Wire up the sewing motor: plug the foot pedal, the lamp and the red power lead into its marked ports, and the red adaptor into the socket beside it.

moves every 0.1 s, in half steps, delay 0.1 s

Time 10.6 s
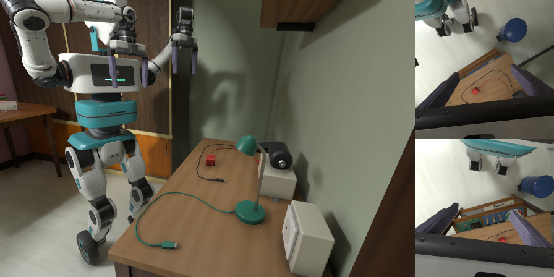C519 R417517461500600500561500579128e371463404 L470499511500600500561500579128e450451582

hold
B503500504
B510500516
B520501531
B530501545
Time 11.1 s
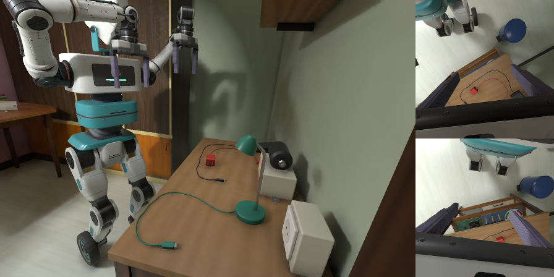C519 R421517462500600500559500581128e374463403 L471499513500600500559500581128e450451582

L504502502 B537502556
R503500500 B542502565
B545503569
B546503570
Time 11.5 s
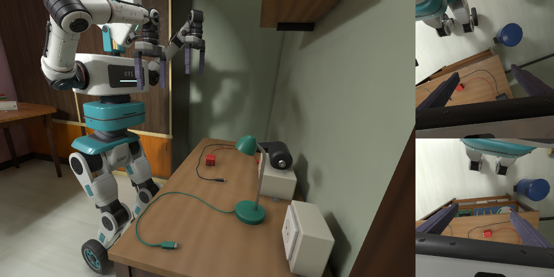C519 R443517464500600500543500590128e404463399 L483499524500600500543500590128e450451588

B544503568
B540502562
R498500501 B534502552
B525501539
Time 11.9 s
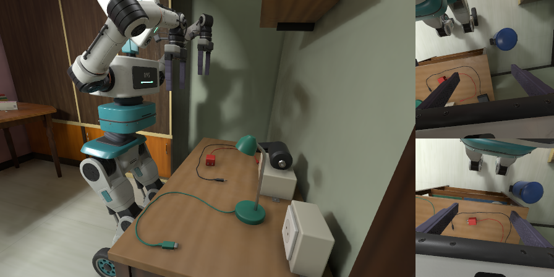C519 R464517471500600500527500596128e443463400 L494500537500600500527500596128e449451595

B516501525
hold
R496500498 L498498497
hold
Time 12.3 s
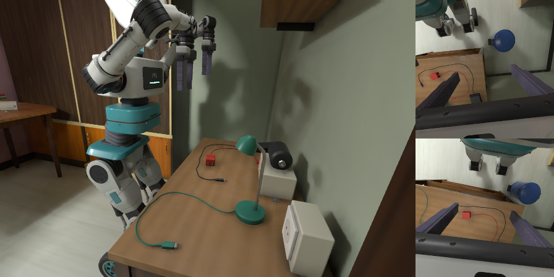C519 R474517476500600500518500598128e458463403 L497500544500600500519500598128e448451598

hold
R503500500
hold
hold
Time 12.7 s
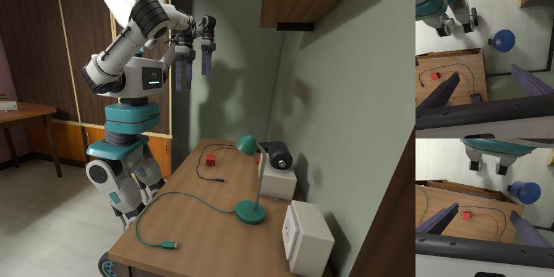C519 R473517475500600500519500598128e457463403 L497499543500600500519500598128e448451597

L500500500
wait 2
R513518481500500497492
R526536458498498494480
R538550440498498491500
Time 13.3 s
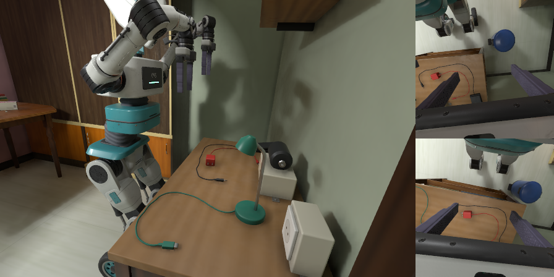C519 R475520472501600500518500598128e457464402 L497499544500600500519500598128e448451597

R543558434498498487467
R545562430497498485500
R547562428497498485488
R548562427498498484500
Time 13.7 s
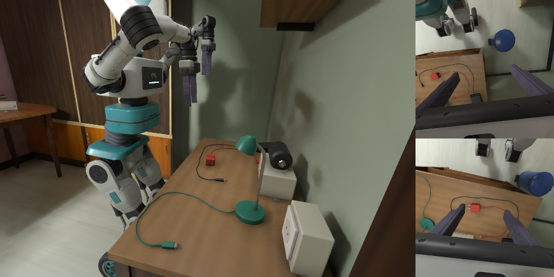C519 R485532458511599498517500599085e455472389 L497499543500600500519500598128e448451597

R548562430497496482488e471540444
R548560430496496481500e468536449
R548560430496496481488e466540450
R548560430497498482500e466544453
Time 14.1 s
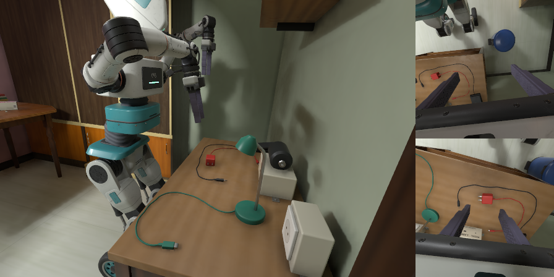C519 R495546442524597497514500599061e449482377 L497499543500600500519500598128e448451597

R547560428497498482487e464546457
R547562428497498482500e460544460
R546562431497496482488e461544464
R544566435497496482500e463542470
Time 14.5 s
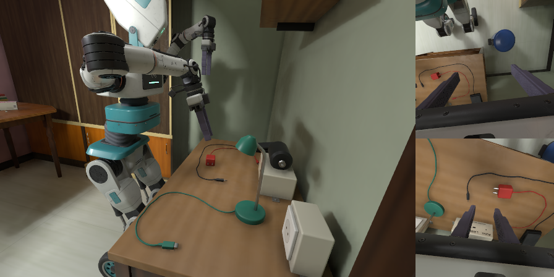C519 R504558429535594496512500599046e441492368 L497499543500600500519500598128e448451597

R542570439498498484490e467540475
R539574444499498486500e470538480
R532576449498498487500
R523566463498500491500
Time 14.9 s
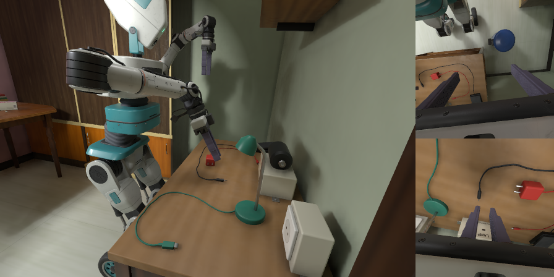C519 R514576414547588496509500600024e434500362 L497500543500600500519500598128e448451597

R515548477499500496500
R507526490500500497500
R502508496
hold
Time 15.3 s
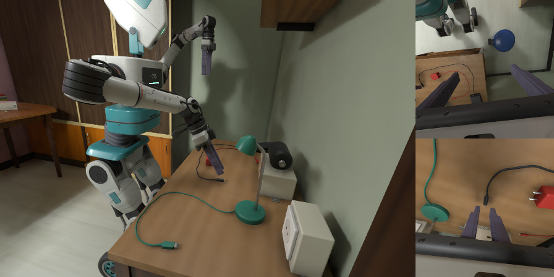C519 R517584409550587496509500600024e433506361 L497499543500600500519500598128e448451597

hold
R501520502
R501540502
R500544500
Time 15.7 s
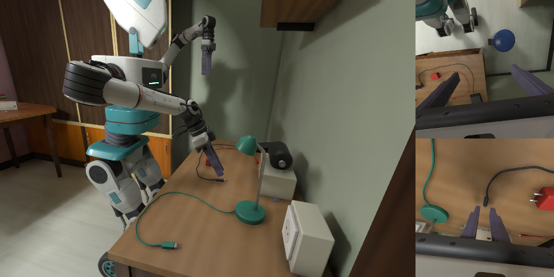C519 R517587409550587496509500600024e433507361 L497499543500600500519500598128e448451597

R500534500499500498500
R500520500
hold
hold
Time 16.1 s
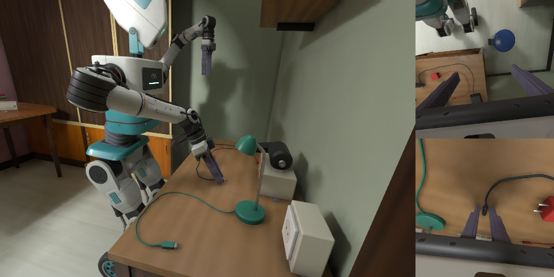C519 R517594409550586495509500600024e434510362 L497499543500600500519500598128e448452597

R500500500500500500476
hold
hold
hold
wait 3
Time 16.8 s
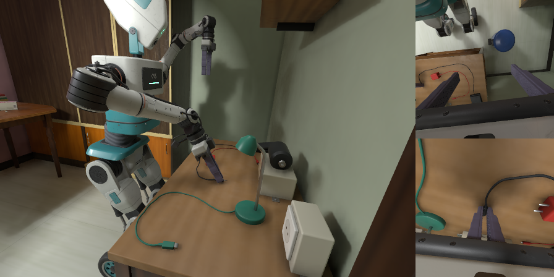C519 R517594409550586495509500600010e434510362 L497499543500600500519500598128e448452597

hold
R504476505
R508452511e510476503
R521436525501504502500e525468514
R534436537501508502500e547470527
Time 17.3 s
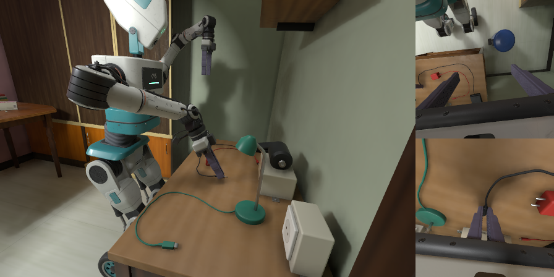C519 R518590410550586495509500600010e435508362 L497499543500600500519500598128e448451597

R548456552498510501500
R556478563500510500500
R561496567500512500500
R568504562500512500500
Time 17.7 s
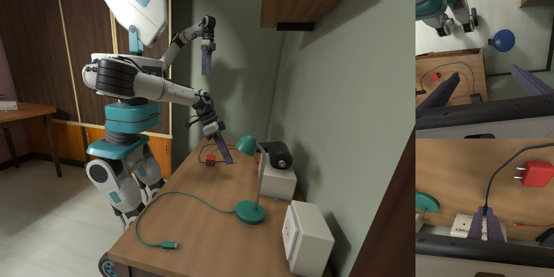C519 R528579421549587492516500599010e448504370 L497500543500600500519500598128e448450598

R573514545500508500500e565510569
R576520529502504499500e547508557
R563522508500502497500
R546516496
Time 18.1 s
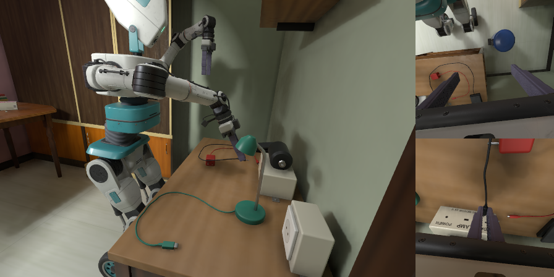C519 R543581432547587488523500597010e462505385 L497500544500600500519500598128e448451597

R524508495
hold
hold
hold
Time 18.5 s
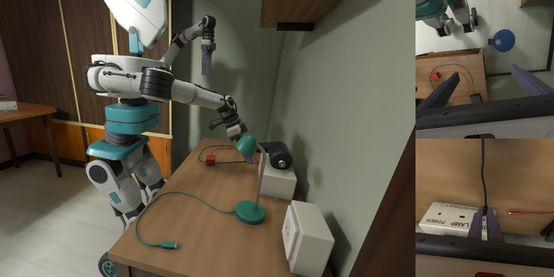C519 R550584431548587488523500597010e465507388 L497499543500600500519500598128e448451597

R500500497
R504500499
R510500500
R511502502
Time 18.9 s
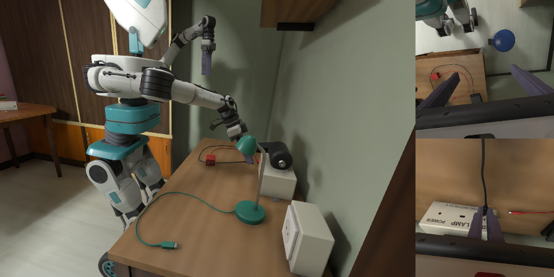C519 R550584431548587488523500597010e465507388 L497499543500600500519500598128e448451597

R511500502
R512500499502500499500
R512500499
R510500497
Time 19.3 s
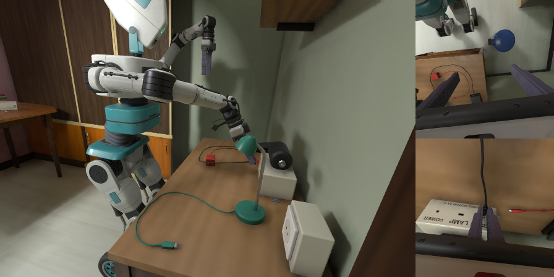C519 R553584431548587489523500597010e466508390 L497499543500600500519500598128e448451597

R510500497
R512500496
R512500496499502498500
R514500495
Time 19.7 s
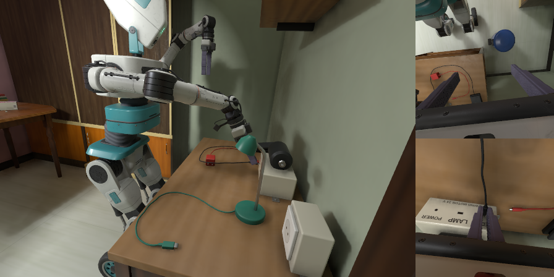C519 R554584431548587489523500597010e466508391 L497499544500600500519500598128e448451597

R515500494498500497500
R517500493499500496500
R520500493
R524500492498500494500
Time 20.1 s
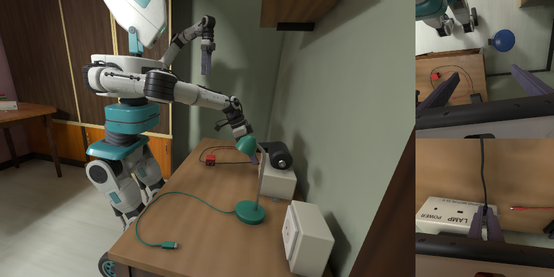C519 R556584431548587489523500597010e467509392 L497499544500600500519500598128e448451597

R526500491
hold
R521498492
hold
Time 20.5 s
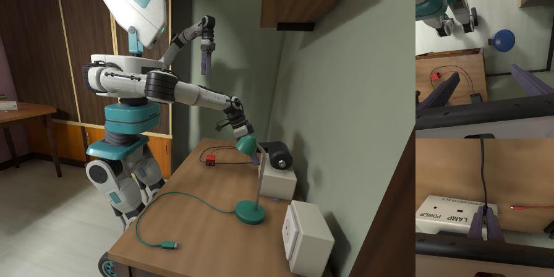C519 R557584431548587488523500597010e467509392 L497499544500600500519500598128e448451597

hold
R509500496500500497500
R500500497500500500500
R499500498
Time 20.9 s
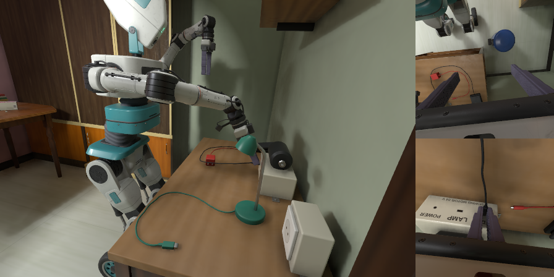C519 R557584430548587489523500597010e467509392 L497499544500600500519500598128e448451597

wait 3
R499500498
hold
R498502497
hold
hold
R498502497500500500514
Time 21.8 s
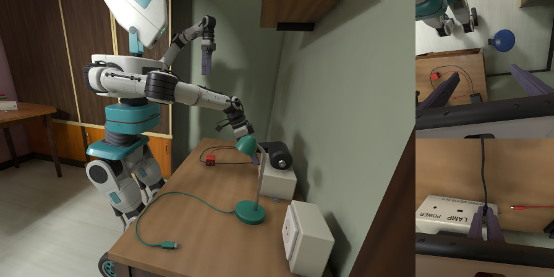C519 R557584430549587489523500597010e467509392 L497499544500600500519500598128e448451597

hold
R499502496
hold
hold
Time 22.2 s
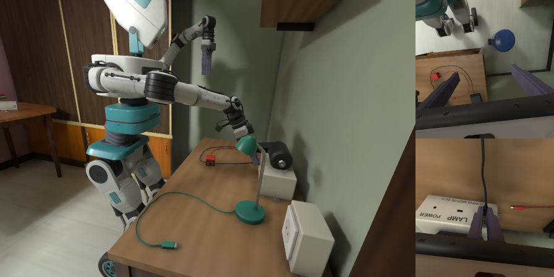C519 R557584430549587489522499597010e467509391 L497499544500600500519500598128e448451597

hold
hold
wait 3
R501498504
hold
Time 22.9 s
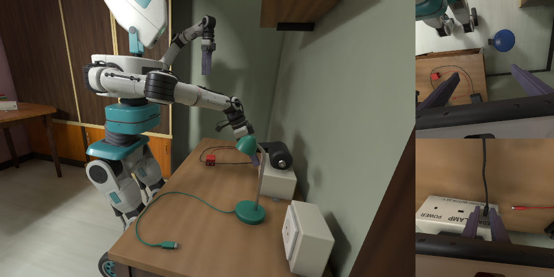C519 R557584430549587489523500597024e467509391 L497499543500600500519500598128e448451597

hold
hold
R486474498e493480488
R471448491e483466473
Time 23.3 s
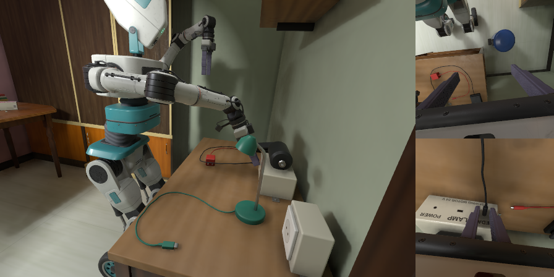C519 R557584430549587489523500597024e467509392 L497499543500600500519500598128e448451597

R452440468e466466450
R437452445501498502500e443468430
R434468424501496502500
R433486415500496503500
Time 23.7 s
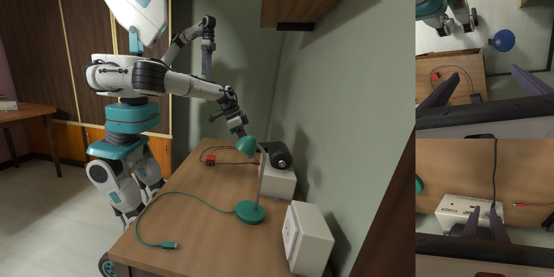C519 R547573424549586489522500597024e459502381 L497500544500600500519500598128e448451597

R435492411500496500500
R434498410500494500500
R434500410e407498444
R436498410500496503500
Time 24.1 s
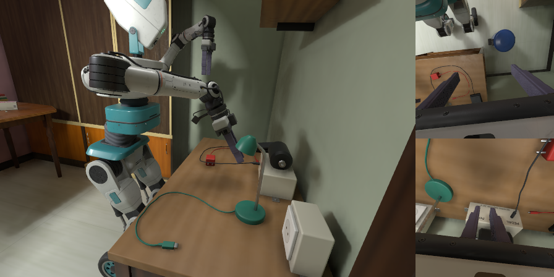C519 R532570405549586491518500598024e440502365 L497499543500600500519500598128e448451597

R438498412498494501500
R435500411500494500503
R435498411500494500500
R436498410
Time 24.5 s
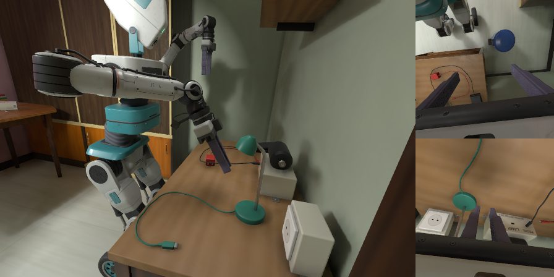C519 R518570385550586493514500599024e418503356 L497499543500600500519500598128e448451597

R438498412500496503500
R436498413500494503500
R435498411500494500500
R436500410500496500500
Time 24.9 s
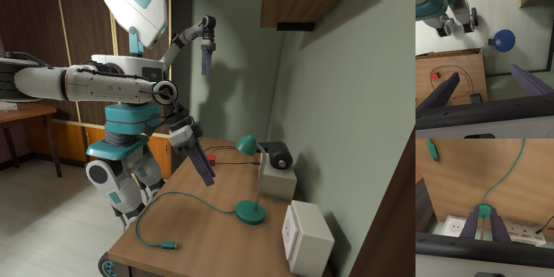C519 R504569366549587495510500599027e398507354 L497499543500600500519500598128e448451597

R436508410498496501500
R437520415498496501500
R442540421500496500500
R452556431500496500500
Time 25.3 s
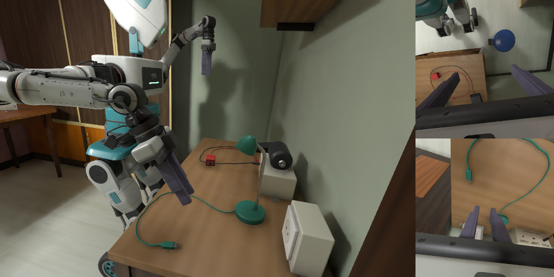C519 R490571347550587497507500600027e382509356 L497499543500600500519500598128e448451597

R466560450
R479552471498498501500
R489530488
R498510497
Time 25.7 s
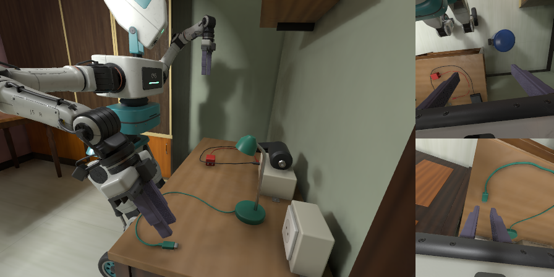C519 R482583335550587498505499600027e378509357 L497499543500600500519500598128e448451597

hold
hold
R501520502499500498500
R501538502
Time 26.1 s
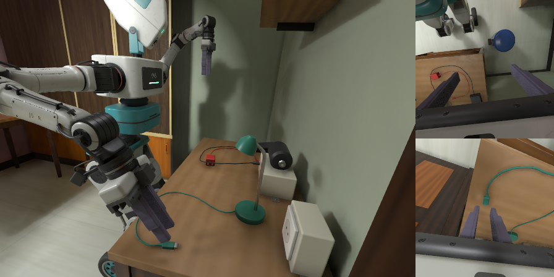C519 R482585335550587498505500600027e378509357 L497499543500600500519500598128e448451597

R500542500
R500534500
R500520500
hold
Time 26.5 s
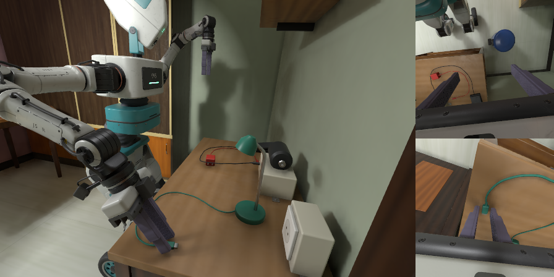C519 R482593335550587498505500600027e380509356 L497499543500600500519500598128e448451597

hold
R500500500500500500473
hold
hold
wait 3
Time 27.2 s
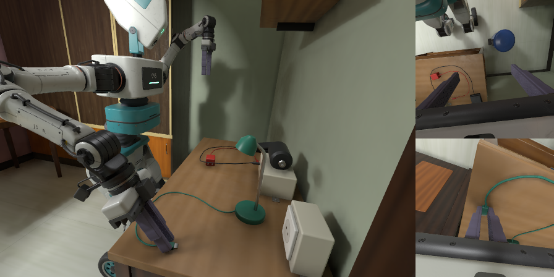C519 R482593335550586498505500600015e380509356 L497499543500600500519500598128e448451597

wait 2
R502470506e489506506
R509442516e486506505
R522430533500502500500e498502501
R535434554500504500500e510498497
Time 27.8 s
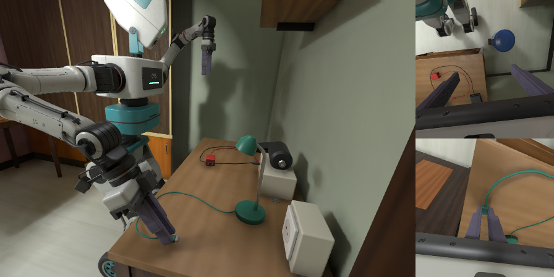C519 R483587337550586497505500600014e379510357 L497499543500600500519500598128e448451597

R548456572500506500500
R556482583500506500500
R558496589500504500500
R558500589502504499500
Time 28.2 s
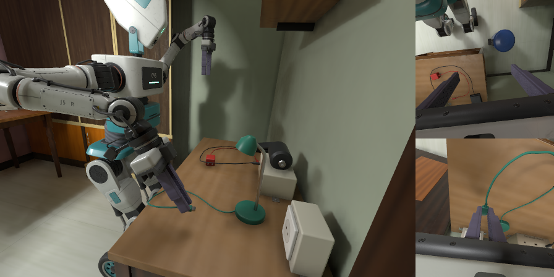C519 R493577351550587495509501600014e384509355 L497499544500600500519500598128e448451597

R558502589502506499500
R558502589500506500500
R558502589500506500500e591488502
R558502589502506499500e594484510
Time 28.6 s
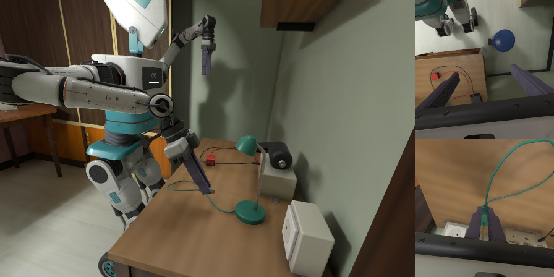C519 R505578371550586493512501599014e401507354 L497499543500600500519500598128e448451597

R559500591502506499500
R558500589500508500500
R558502589500506500500
R558502589502506499500
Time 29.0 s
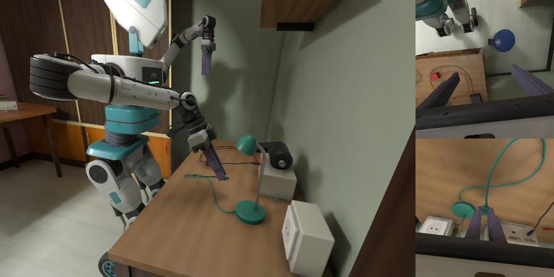C519 R518578391549587490518501598014e423504357 L497499543500600500519500598128e448451597

R560502588502506499500e598496549
R562504584e593494556
R571510569500504500500
R578518552
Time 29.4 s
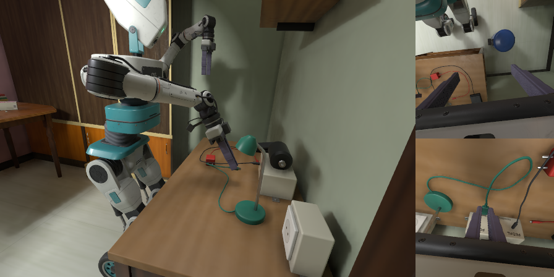C519 R531579410549587489521500598014e444503368 L497499543500600500519500598128e448451597

R571520525
R553520501500500497500
R530512493
hold
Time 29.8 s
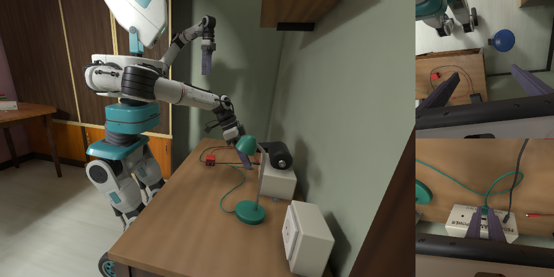C519 R546583416548587488523500597014e457507378 L497499544500600500519500598128e448451597

hold
hold
hold
hold
R503500500
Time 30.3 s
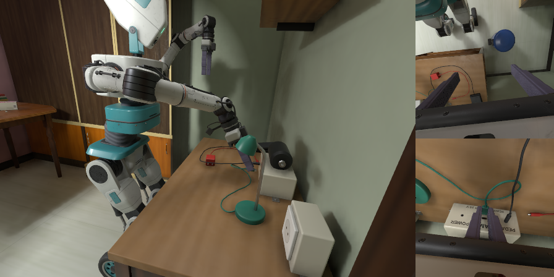C519 R547583416549586488523500597014e457507379 L497499543500600500519500598128e448451597

R508500501
R511500502
R510500500
R510500500
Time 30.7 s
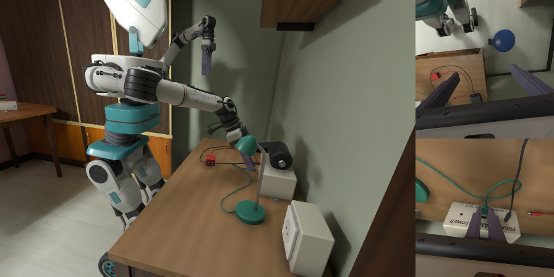C519 R549583416549586488523500597014e458507379 L497499543500600500519500598128e448451597

R510500500
R510500497
R510500497
R512500496
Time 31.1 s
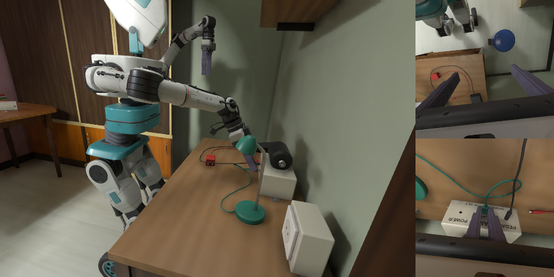C519 R551583416549586488523500597014e459508381 L497499543500600500519500598128e448451597

R515500497500500497500
R516500495499500496500
R520500493
R522500493498500494500
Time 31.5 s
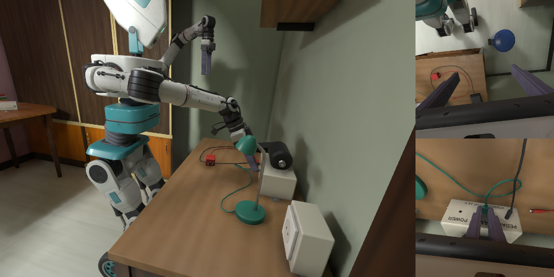C519 R552583416549587488523500597014e459508381 L497499543500600500519500598128e448451597

R527500493
hold
R520500493500500493500
hold
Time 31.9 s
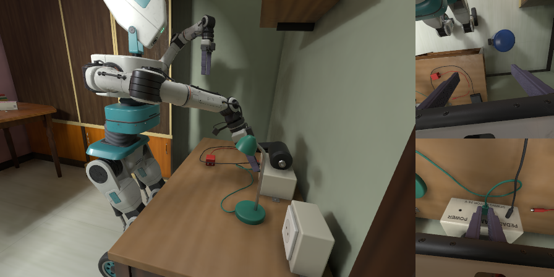C519 R553583416549587488523501597014e460508382 L497499544500600500519500598128e448451597

hold
R509500496500500497500e503492500
R500500500500500500500
R497500500
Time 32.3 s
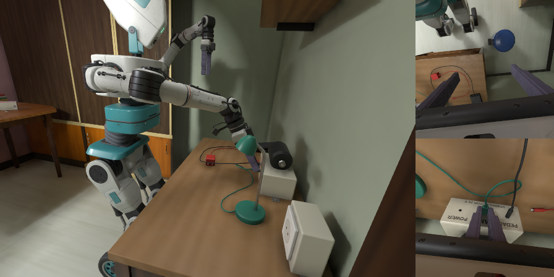C519 R553583416549587488523500597014e460508382 L497499544500600500519500598128e448451597

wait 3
R500500500500500500513
hold
R502500499
hold
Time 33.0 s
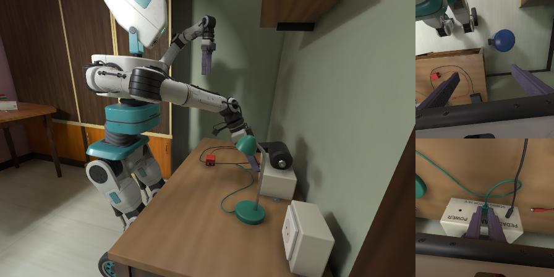C519 R553583416549586488523500597014e460507382 L497499543500600500519500598128e448451597

hold
R500500500
hold
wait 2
R488474504
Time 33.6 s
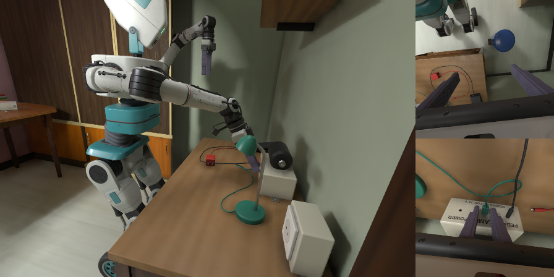C519 R553583415549586488523500597027e460507382 L497499543500600500519500598128e448451597

R472446506
R450434510
R433438514
R435454513
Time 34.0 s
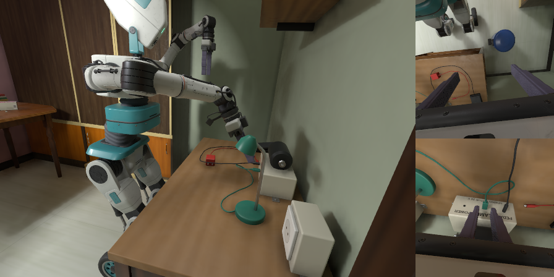C519 R547574417549586488523500597027e456503378 L497499543500600500519500598128e448451597

R446474510e476478481
R470490507
R490498503
hold
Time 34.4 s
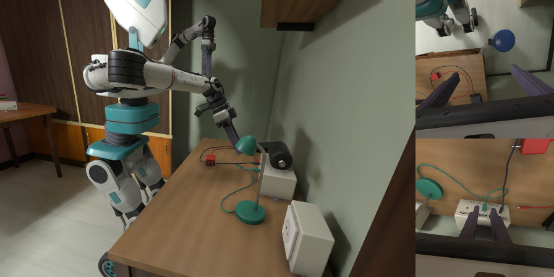C519 R536567419550586488523500597027e451498373 L497499543500600500519500598128e448451597

R500502500
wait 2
B500500504
B500500516
B500500532
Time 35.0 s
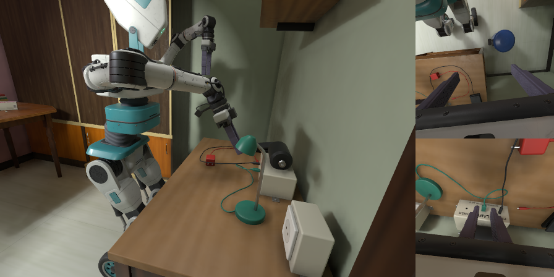C519 R536567420549586489522500597027e451498374 L497499544500600500518500598128e448451597

R501500502 L500500503 B500500547
R501500504 B500500558
L498500501 B500500565
L498500501 B500500568
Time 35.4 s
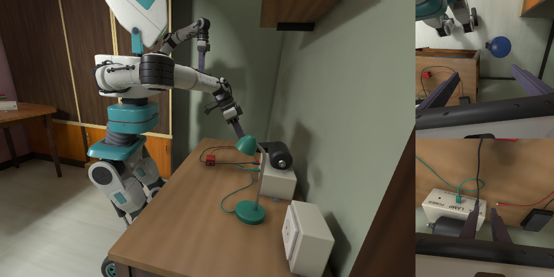C519 R546567442550586496507500600027e467499382 L488499559500600500503500600128e434451603

B500500565
B500500558
B500500547
B500500532
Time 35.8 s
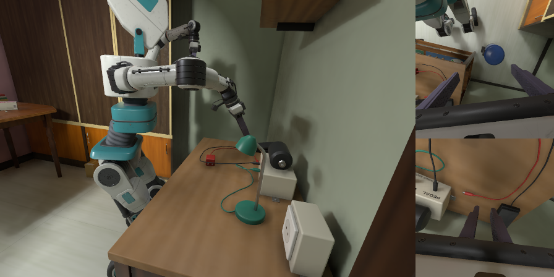C519 R553567471550586505489500599027e487498397 L474499574500600500484500599128e411451608

R500500497 L502500499 B500500516
R501500494 L503500498
hold
R500500500
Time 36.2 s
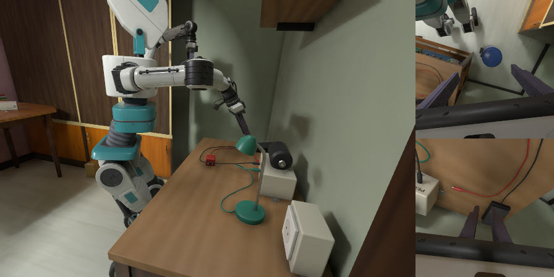C519 R554567477550586508484500599027e493498403 L470499577500600500480500598128e404451608

hold
hold
hold
R509504486500520503500
R519508469500544503500
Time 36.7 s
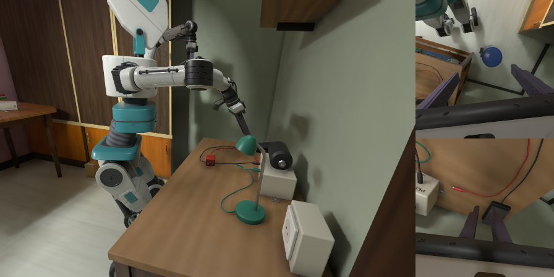C519 R553567477550586508484500599027e493499402 L470499577500600500480500598128e405451608

R523512461501562504500
R524512458502574506500e521500552
R520514460502578506500
R516514464502578506497
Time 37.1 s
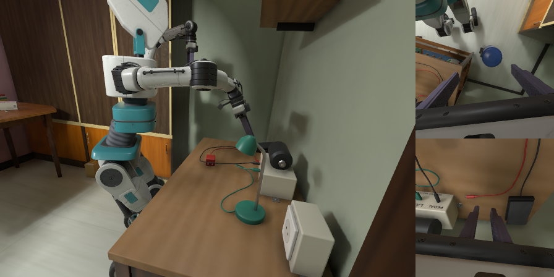C519 R559570468544588484535500594027e496499410 L470499577500600500480500598128e404451608

R512518466504578505500
R512520469505578504500
R511524472505578504500e512518561
R511526474504578502500
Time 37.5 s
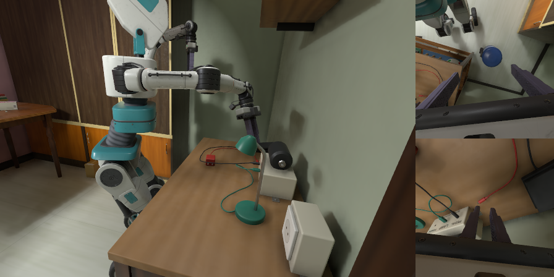C519 R561574461524591466582500558024e500503422 L470499577500600500480500598128e404451608

R511530474506576501500
R509536476506572501500
R511536477504554499500
R513534483502532499500
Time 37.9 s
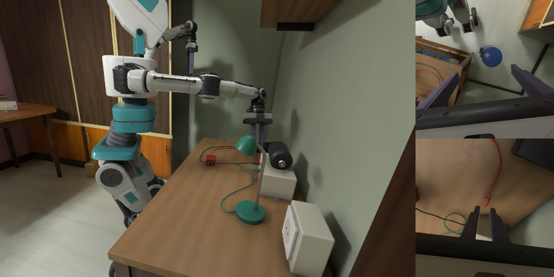C519 R563581456501593462600501506024e501509437 L470499577500600500480500598128e404451608

R509520488
R503506498499502498500
hold
hold
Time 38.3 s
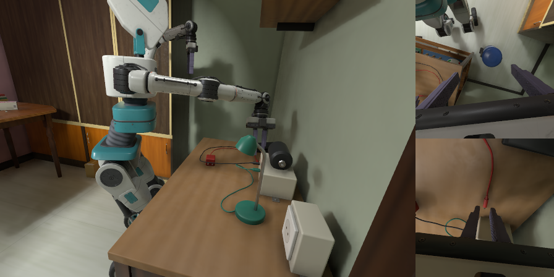C519 R565585454498593462600500496024e501513443 L470499577500600500480500598128e404451608

R502520499502500499500
R502540499
R500544500
R501534502
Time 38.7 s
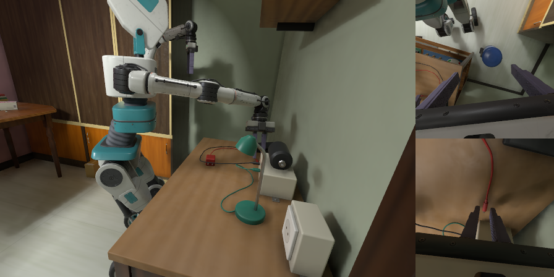C519 R565589454499593463600500496024e501515443 L470499577500600500480500598128e404451608

R501518502
hold
hold
R500500500500500500475
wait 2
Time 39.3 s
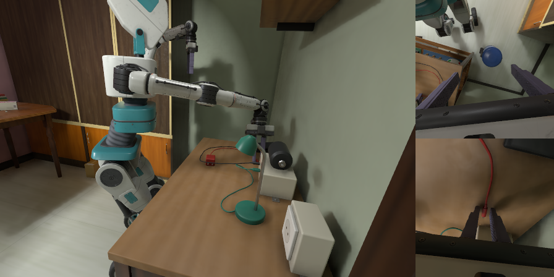C519 R565594454499593463600500496024e500518445 L470499577500600500480500598128e404451608

hold
hold
hold
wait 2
R496474495500498500500
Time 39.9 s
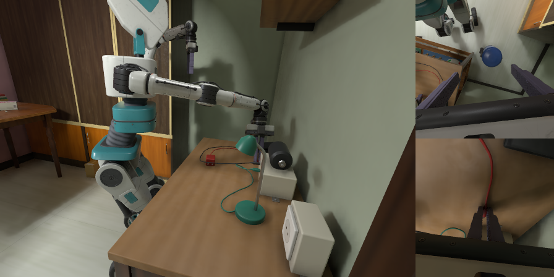C519 R565594454499593463600500496010e500518445 L470499577500600500480500598128e404451608

R493448488500492500500e507462445
R488438474500480500500e503450416
R478444464501470502500 Le500500500
R471454454501462502500
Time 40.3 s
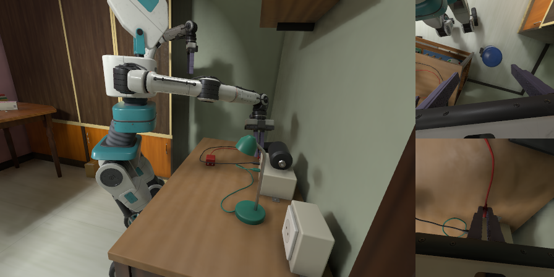C519 R564585451502593462600499504010e501511434 L470499577500600500480500598128e404451608

R463472440498452501500e472472377
R457486428498442501500e457472370
R450500422500434503500
R446504420500430503500
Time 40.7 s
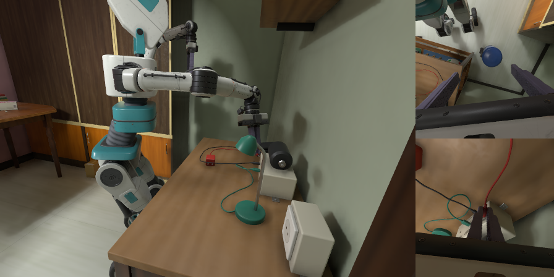C519 R556578438516592465592498539010e495504407 L470499577500600500480500598128e405451608

R446502420498430501500
R446504420498432501500
R448504422498434501500e385502398
R450506422498440501500
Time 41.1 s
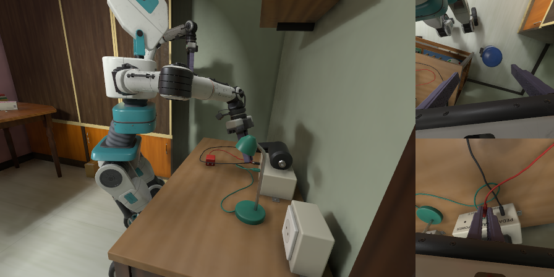C519 R545579421531592478560499580010e476505379 L470499577500600500480500598128e405452608

R472514421500450500500
R497524425500464500500
R522526449498480501500
R534520475
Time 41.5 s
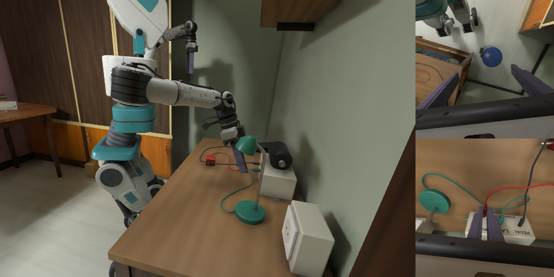C519 R538581404538592491526499597010e454507365 L470499577500600500480500598128e404451608

R524510492
R508504497
hold
hold
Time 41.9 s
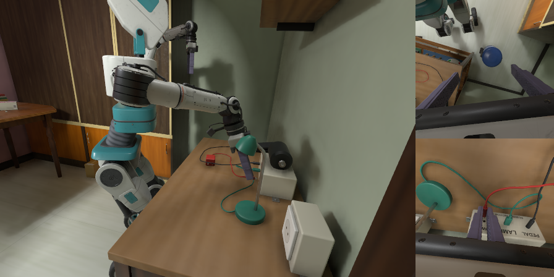C519 R543584401538592491523500597010e456507366 L470499577500600500480500598128e404451608

hold
R504498502
R508496504501502502500
R511498504
R511498502
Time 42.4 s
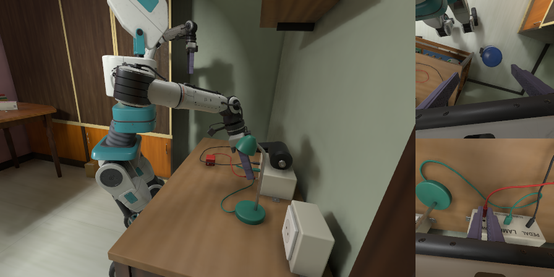C519 R544584401537592491523500597010e457507367 L470499577500600500480500598128e404451608

R512500499
R512500496
R510500497
R510498497
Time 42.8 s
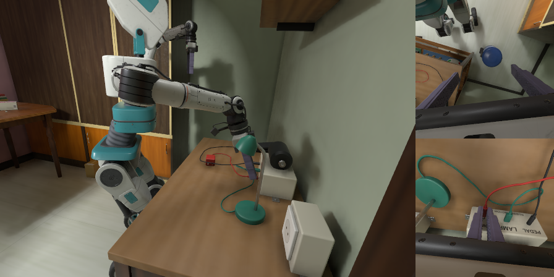C519 R546584401537593491524500597010e459507368 L470499577500600500480500598128e404451608

R513498498
R516498495498500497500
R518498494
R521498495498500494500
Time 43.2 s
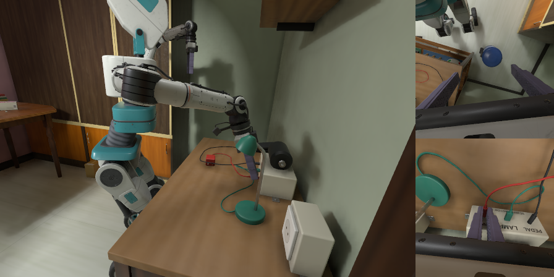C519 R548584401536593491524500597010e461507368 L470499577500600500480500598128e404451608

R521498495500500493500
R522498493500500493500
R525498494498500491500
hold
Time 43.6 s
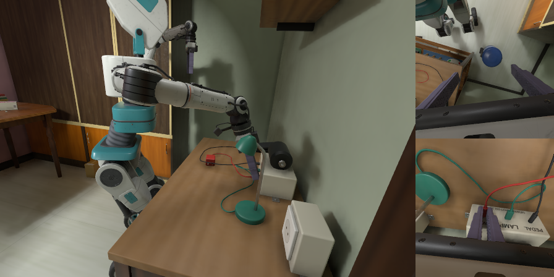C519 R549584401536593492523500597010e461507369 L470499577500600500480500598128e404451608

hold
R510498497499500496500
R500500500502500499500
R496500501
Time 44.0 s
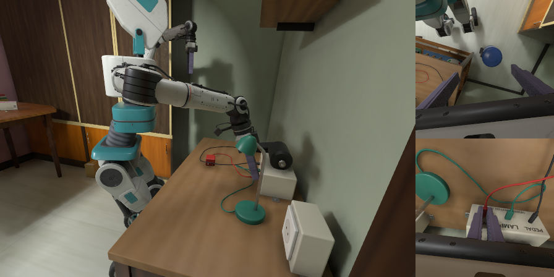C519 R549584401536593491523500597010e461507369 L470499577500600500480500598128e404451608

R497500502500500500500
hold
hold
R498500501500500500514
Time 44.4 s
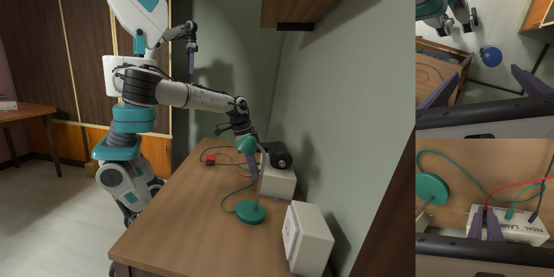C519 R549584401537593491524500597010e461507368 L470499577500600500480500598128e405451608

R500500500
hold
hold
R500500500
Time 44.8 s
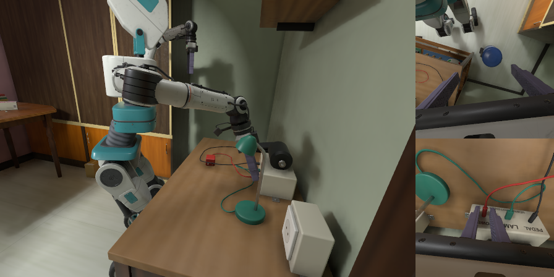C519 R549584401537593491524500597024e461507368 L470499577500600500480500598128e404451608

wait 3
R492474503
R482450513500502500504
R472442536499512496500
R465450560497522490508
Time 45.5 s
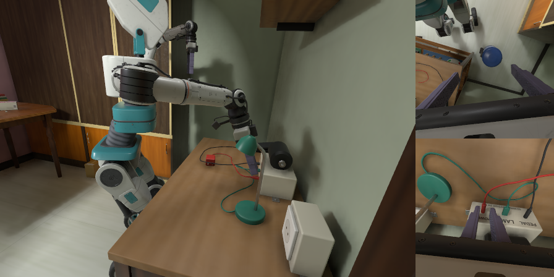C519 R546577403537592491525500597024e459506368 L470499577500600500480500598128e405451608

R464464576494532485500e530484517
R464480583493540483513
R467490587490546483500
R464496586488550484504
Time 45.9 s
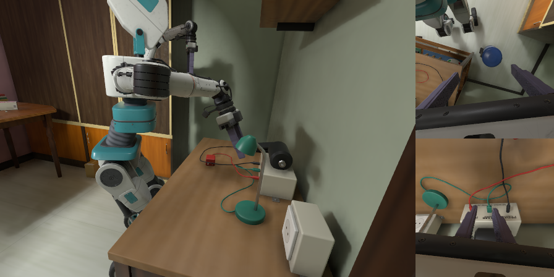C519 R538570419543587476549500587037e466504371 L470499577500600500480500598128e405451608

R464496586487552482500
R463496584484552482505e608488639
R460498584482552486500e594472662
R458496585481552487504e572464673
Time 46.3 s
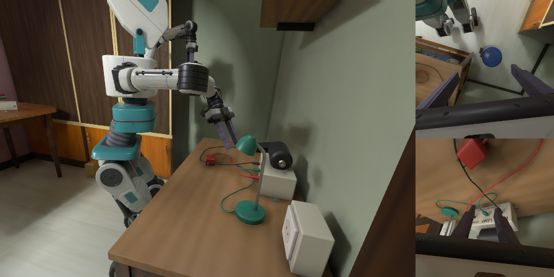C519 R530569438540577450578500562046e489502395 L470499577500600500480500598128e405451608

R457500586480550490500e548470676
R458508588481546491504e525482675
R458524585482540493500e505496662
R461538576485534493500e491508646
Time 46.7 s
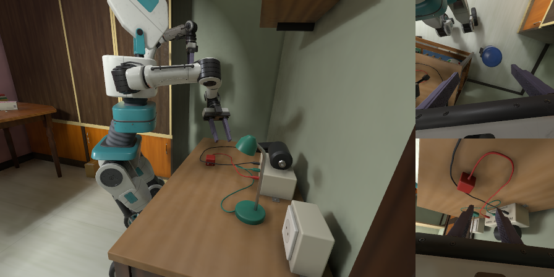C519 R521570457522564427596501530054e500496433 L470499577500600500480500598128e405451608

R471544556490522497500e484510606
R484540536497512500500e485510568
R495524516
hold
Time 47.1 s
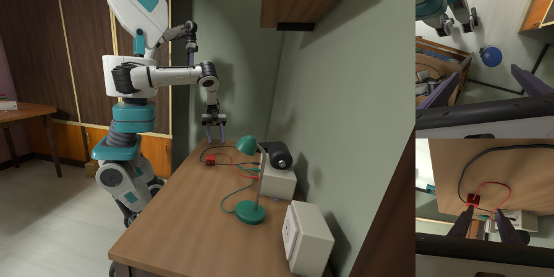C519 R515579467511559420599500514054e498498458 L470499577500600500480500598128e404451608

R500500500
hold
B500500499
B500500489
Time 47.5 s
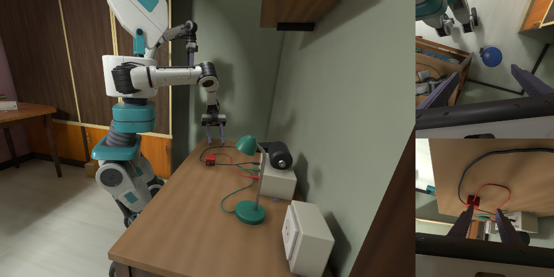C519 R515579467512559420599500515054e498499459 L470499577500600500480500598128e404451608

B500500471
R500500497 B500500455
L502500496 B500500447
B500500448
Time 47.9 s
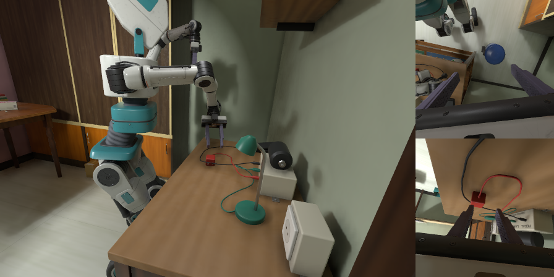C519 R513579458506559420600500507054e495498451 L477499572500600500487500599128e413451607

R500500500 B500500459
B500500478
L500500503
R500500503
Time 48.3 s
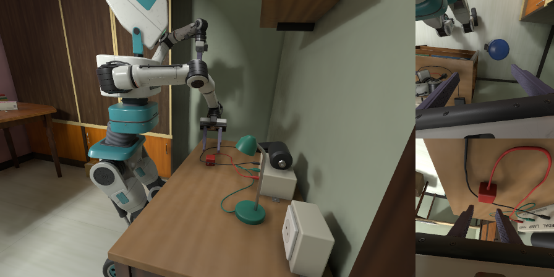C519 R508579444496559420600500495054e489498439 L486499561500600500500500600128e427451604

L500500503
hold
R500500500
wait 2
R499530498500500500495
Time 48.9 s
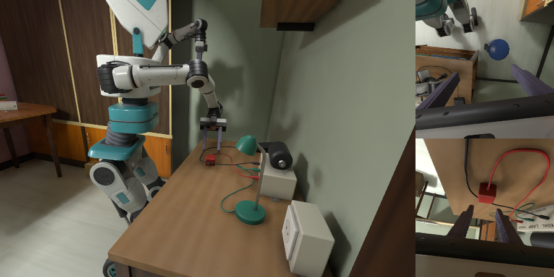C519 R508579445496559420600500495054e489499440 L486499562500600500499500600128e427451605

R499558498500500500494
R499562498
R502548499499500498500
R500528500
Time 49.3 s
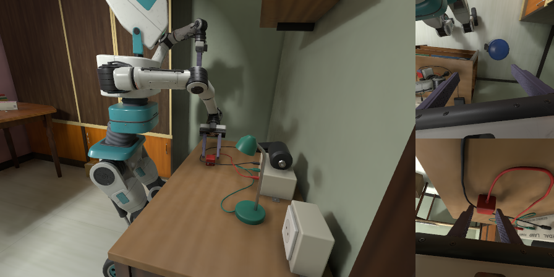C519 R508587445496559419600500495054e489505441 L486499562500600500499500600128e427451605

R500510500500500500500
R500502500
R500500500500500500460
R500500500500500500460
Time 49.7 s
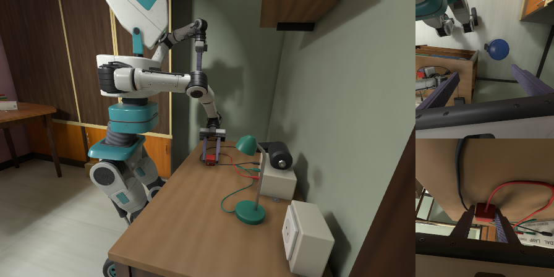C519 R508592445496558419600500495048e489508443 L486499562500600500499500600128e427451605

R500500500500500500490
R500500500500500500490
R500500500500500500490
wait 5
R500498517
R502496536
R502494540
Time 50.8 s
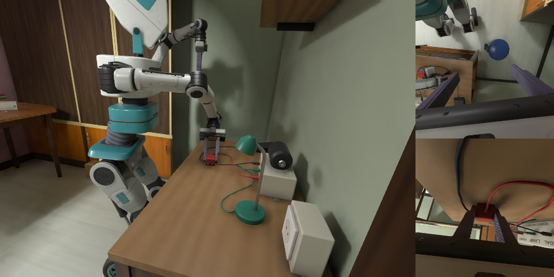C519 R508592445496558419600500494041e489509444 L486499562500600500499500600128e427451605

R500494534
R500498520
R500500507
hold
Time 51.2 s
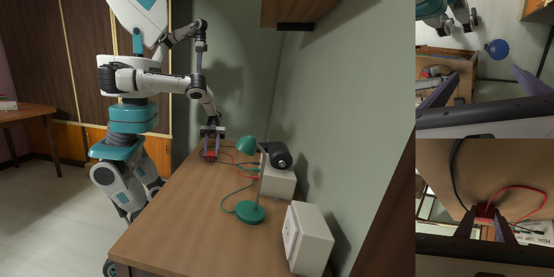C519 R508591453496558419600500494041e488510449 L486499562500600500499500600128e427451605

hold
R500498500500484500500e500482497
R500498500500468500500
R500498500500460500500
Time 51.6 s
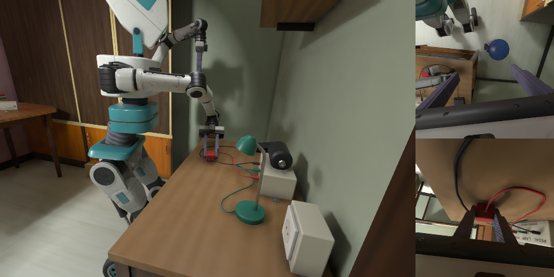C519 R508591453503559419600500503041e488509449 L486499562500600500499500600128e427451605

R502498499500458500500
R502498499500456500500e500466493
R500498500500456500500
R500496500498454501500
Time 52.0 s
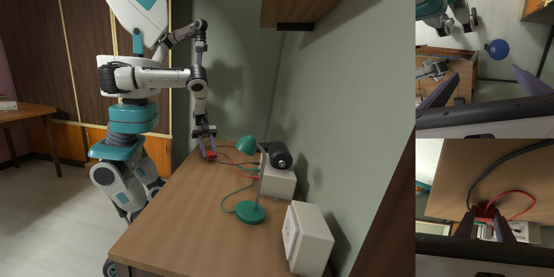C519 R509591453529559424594499535041e488503447 L486500562500600500499500600128e427451605

R500494500498454501500
R503482500500454500500
R504470499500454500500e499460468
R506462498500456500500e500464453
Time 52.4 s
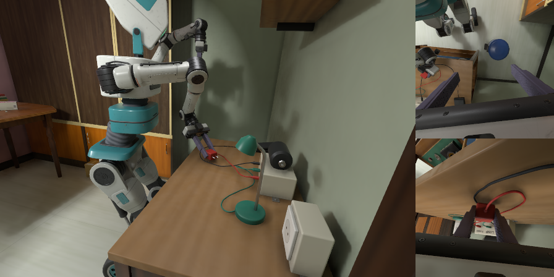C519 R509589453551558437578500563041e488496445 L486499562500600500499500600128e427451605

R505458496500460500500e496460454
R506452498500468500500e493462450
R504454499498476501500e493472450
R504472499499488498500e498486467
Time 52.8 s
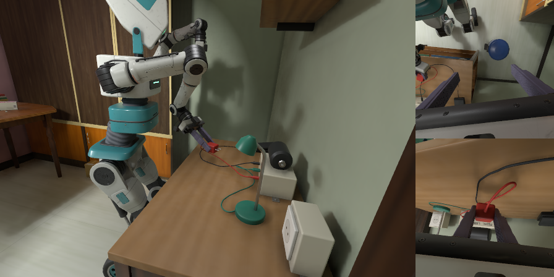C519 R510578453568559457553500584041e487487434 L486499562500600500499500600128e427451605

R502490499
hold
hold
R507500472500498500500
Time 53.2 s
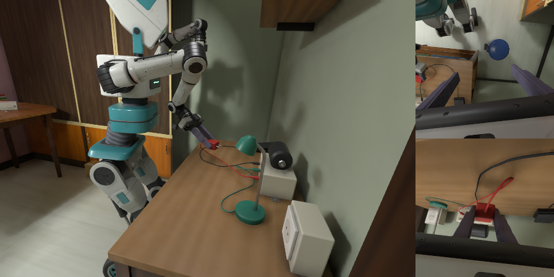C519 R510576453570558459551499586041e487485430 L486499562500600500499500600128e427451605

R515500442500496500500e494506415
R518500417501494502500e483522369
R522500402500492500500e465528347
R521498397499492498500e443530341
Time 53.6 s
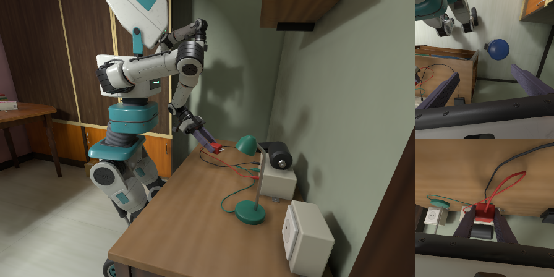C519 R514576439571559462547499588041e485487414 L486499562500600500499500600128e427451605

R517498395499492498500e418532344
R513502396500490500500e390534347
R510502396500490500500e365542356
R505504395499490498500e343556377
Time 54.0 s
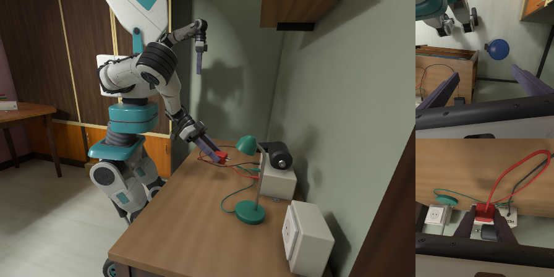C519 R517576417574559468540499591041e467494380 L486499562500600500499500600128e427451605

R500506396499490498500e329558402
R499506397499490498500e323558429
R497506395499490498500
R496508394500490500500e351538480
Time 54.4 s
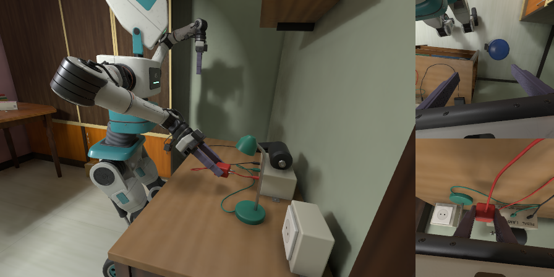C519 R518578394576559473533500594041e431506358 L486499562500600500499500600128e427451605

R499508394500492500500e383514497 Le500496503
R496508394497492500500e412500502
R497508395497492500500
R499506397500494500500
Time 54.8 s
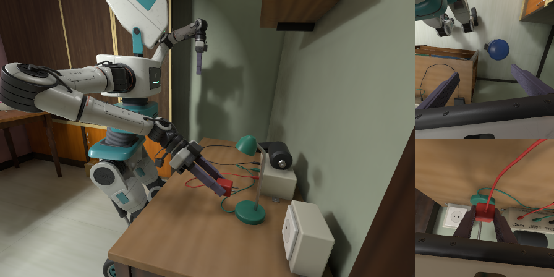C519 R517580371578559478526501596041e404510356 L486500562500600500499500600128e427451605

R501506397500494500500
R517506401
R537506408
R563504431
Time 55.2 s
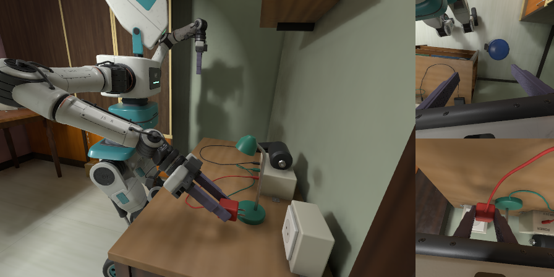C519 R520581349579558482523500597041e398508356 L485499562500600500499500600128e427451605

R583502454
R577500476
R559498489
R532498496
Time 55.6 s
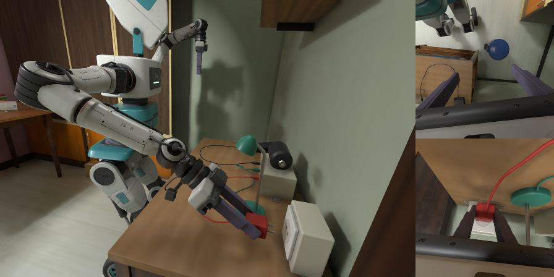C519 R535582339579559481523500597041e413509355 L486499562500600500499500600128e427451605

hold
hold
R500498503502500499500
hold
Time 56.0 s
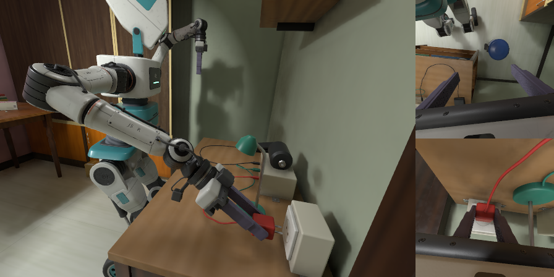C519 R538582339579558481523500597041e417509355 L486499562500600500499500600128e427451605

hold
R504500499501500502500
R509500498
R510498500500500503500
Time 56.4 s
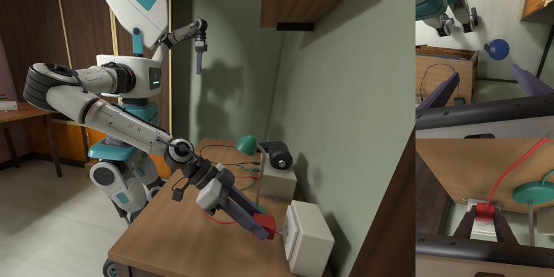C519 R539582339579559482523499597041e417510355 L486499562500600500499500600128e427451605

R510498497
R510498497
R510500497
R510500497
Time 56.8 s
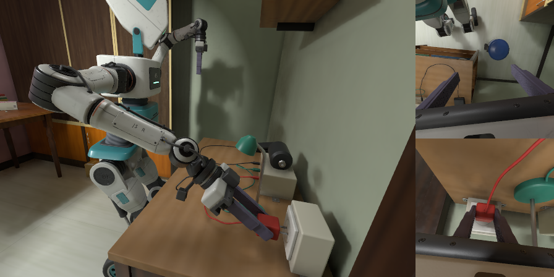C519 R541582339578560481523500597041e420510356 L486499562500600500499500600128e427451605

R510498497
R510500497
R513500498
R515500497
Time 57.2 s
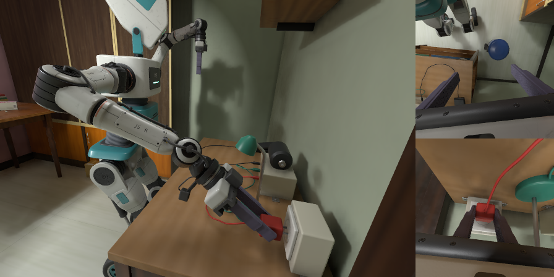C519 R542581338578560482523500597041e421510356 L485499562500600500499500600128e427451605

R519500496
R522500496500502497500
R519500496
R519500496
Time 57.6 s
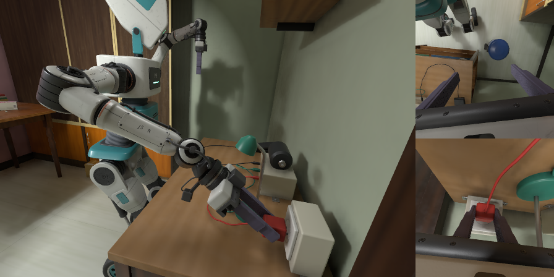C519 R544582338578560481524500597041e423510356 L485499562500600500499500600128e427451605

R524500495
R528500494499500496500
R531500492
R536500491
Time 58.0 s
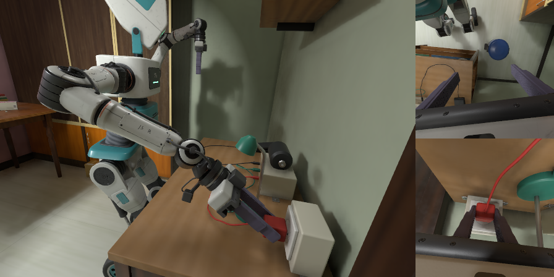C519 R544582338578559481523500597041e424511356 L485499562500600500499500600128e427451605

R538500492
R537500493
R503506498500500500500
hold
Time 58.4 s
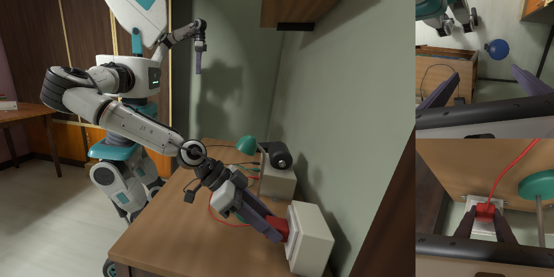C519 R545582338578559481523500597041e425511356 L485499562500600500499500600128e427451605

hold
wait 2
R504506499
hold
R497506500
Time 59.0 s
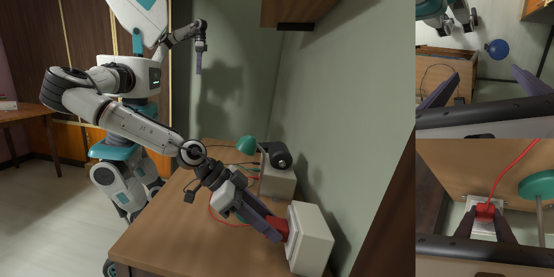C519 R545582338579559481523500597041e424511356 L485499562500600500499500600128e427451605

R494504502
hold
R493504500
hold
L500500500
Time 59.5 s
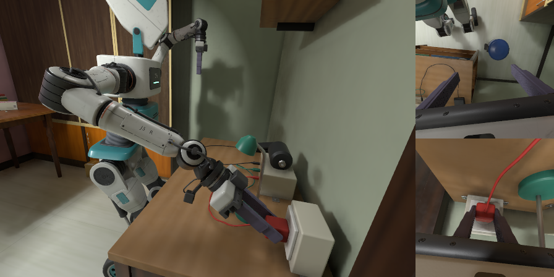C519 R545582338579559481523500597041e424511356 L486499562500600500499500600128e427451605

R493506500501500502510
R496506501501500502506
R498506501
hold
hold
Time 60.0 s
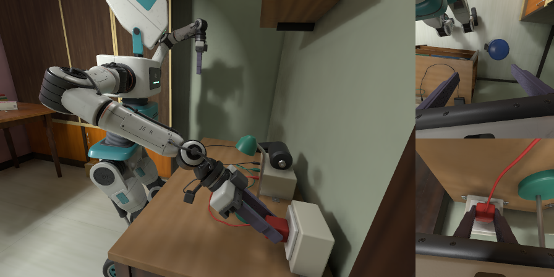C519 R545582338579559481523500597041e424511356 L486499562500600500499500600128e427451605

hold
hold
R481484504
R457468509
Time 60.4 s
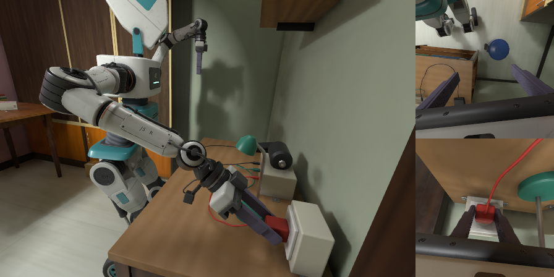C519 R545582338578559481524499597047e424511356 L486499562500600500499500600128e427451605

R439452512500500500503
R433444517500500500513
R430440519
R433440517500498500519
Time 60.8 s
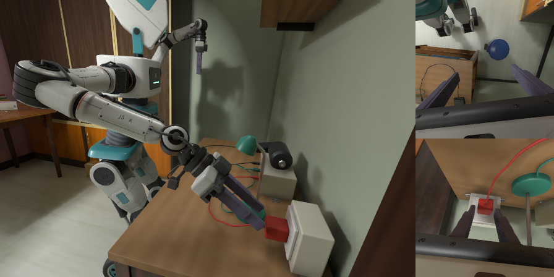C519 R533573340578559481524500597047e410508355 L486499562500600500499500600128e427451605

R447448512
R463464510
R482482506
L500500500
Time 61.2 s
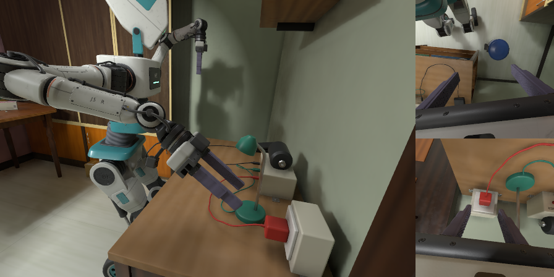C519 R521562343578559481523500597066e395505357 L486499562500600500499500600128e427451605

hold
hold
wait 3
R499502498
hold
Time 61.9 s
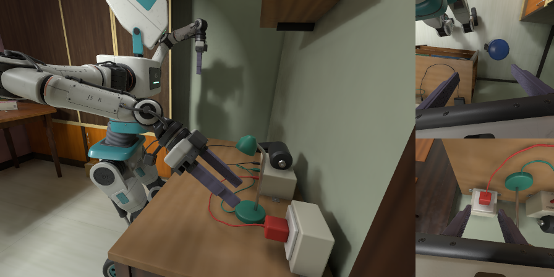C519 R521561343578559482523500597066e395505357 L486499562500600500499500600128e427451605

hold
hold
hold
hold
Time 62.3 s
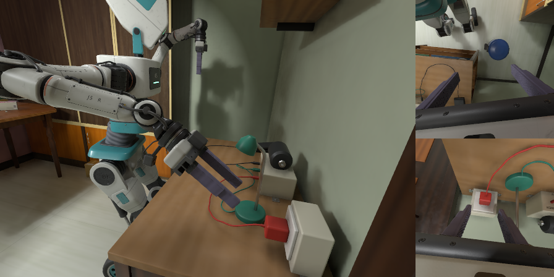C519 R521562343578559482523500597066e394505357 L486499562500600500499500600128e427451605

hold
hold
hold
hold
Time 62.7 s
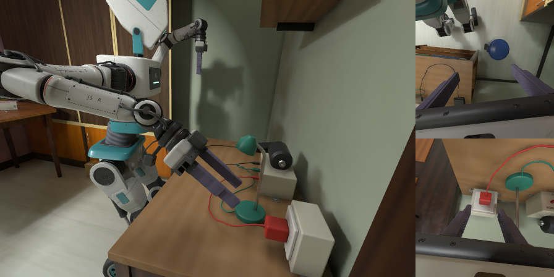C519 R521562343578559482523500597066e394505357 L486499562500600500499500600128e427451605

done
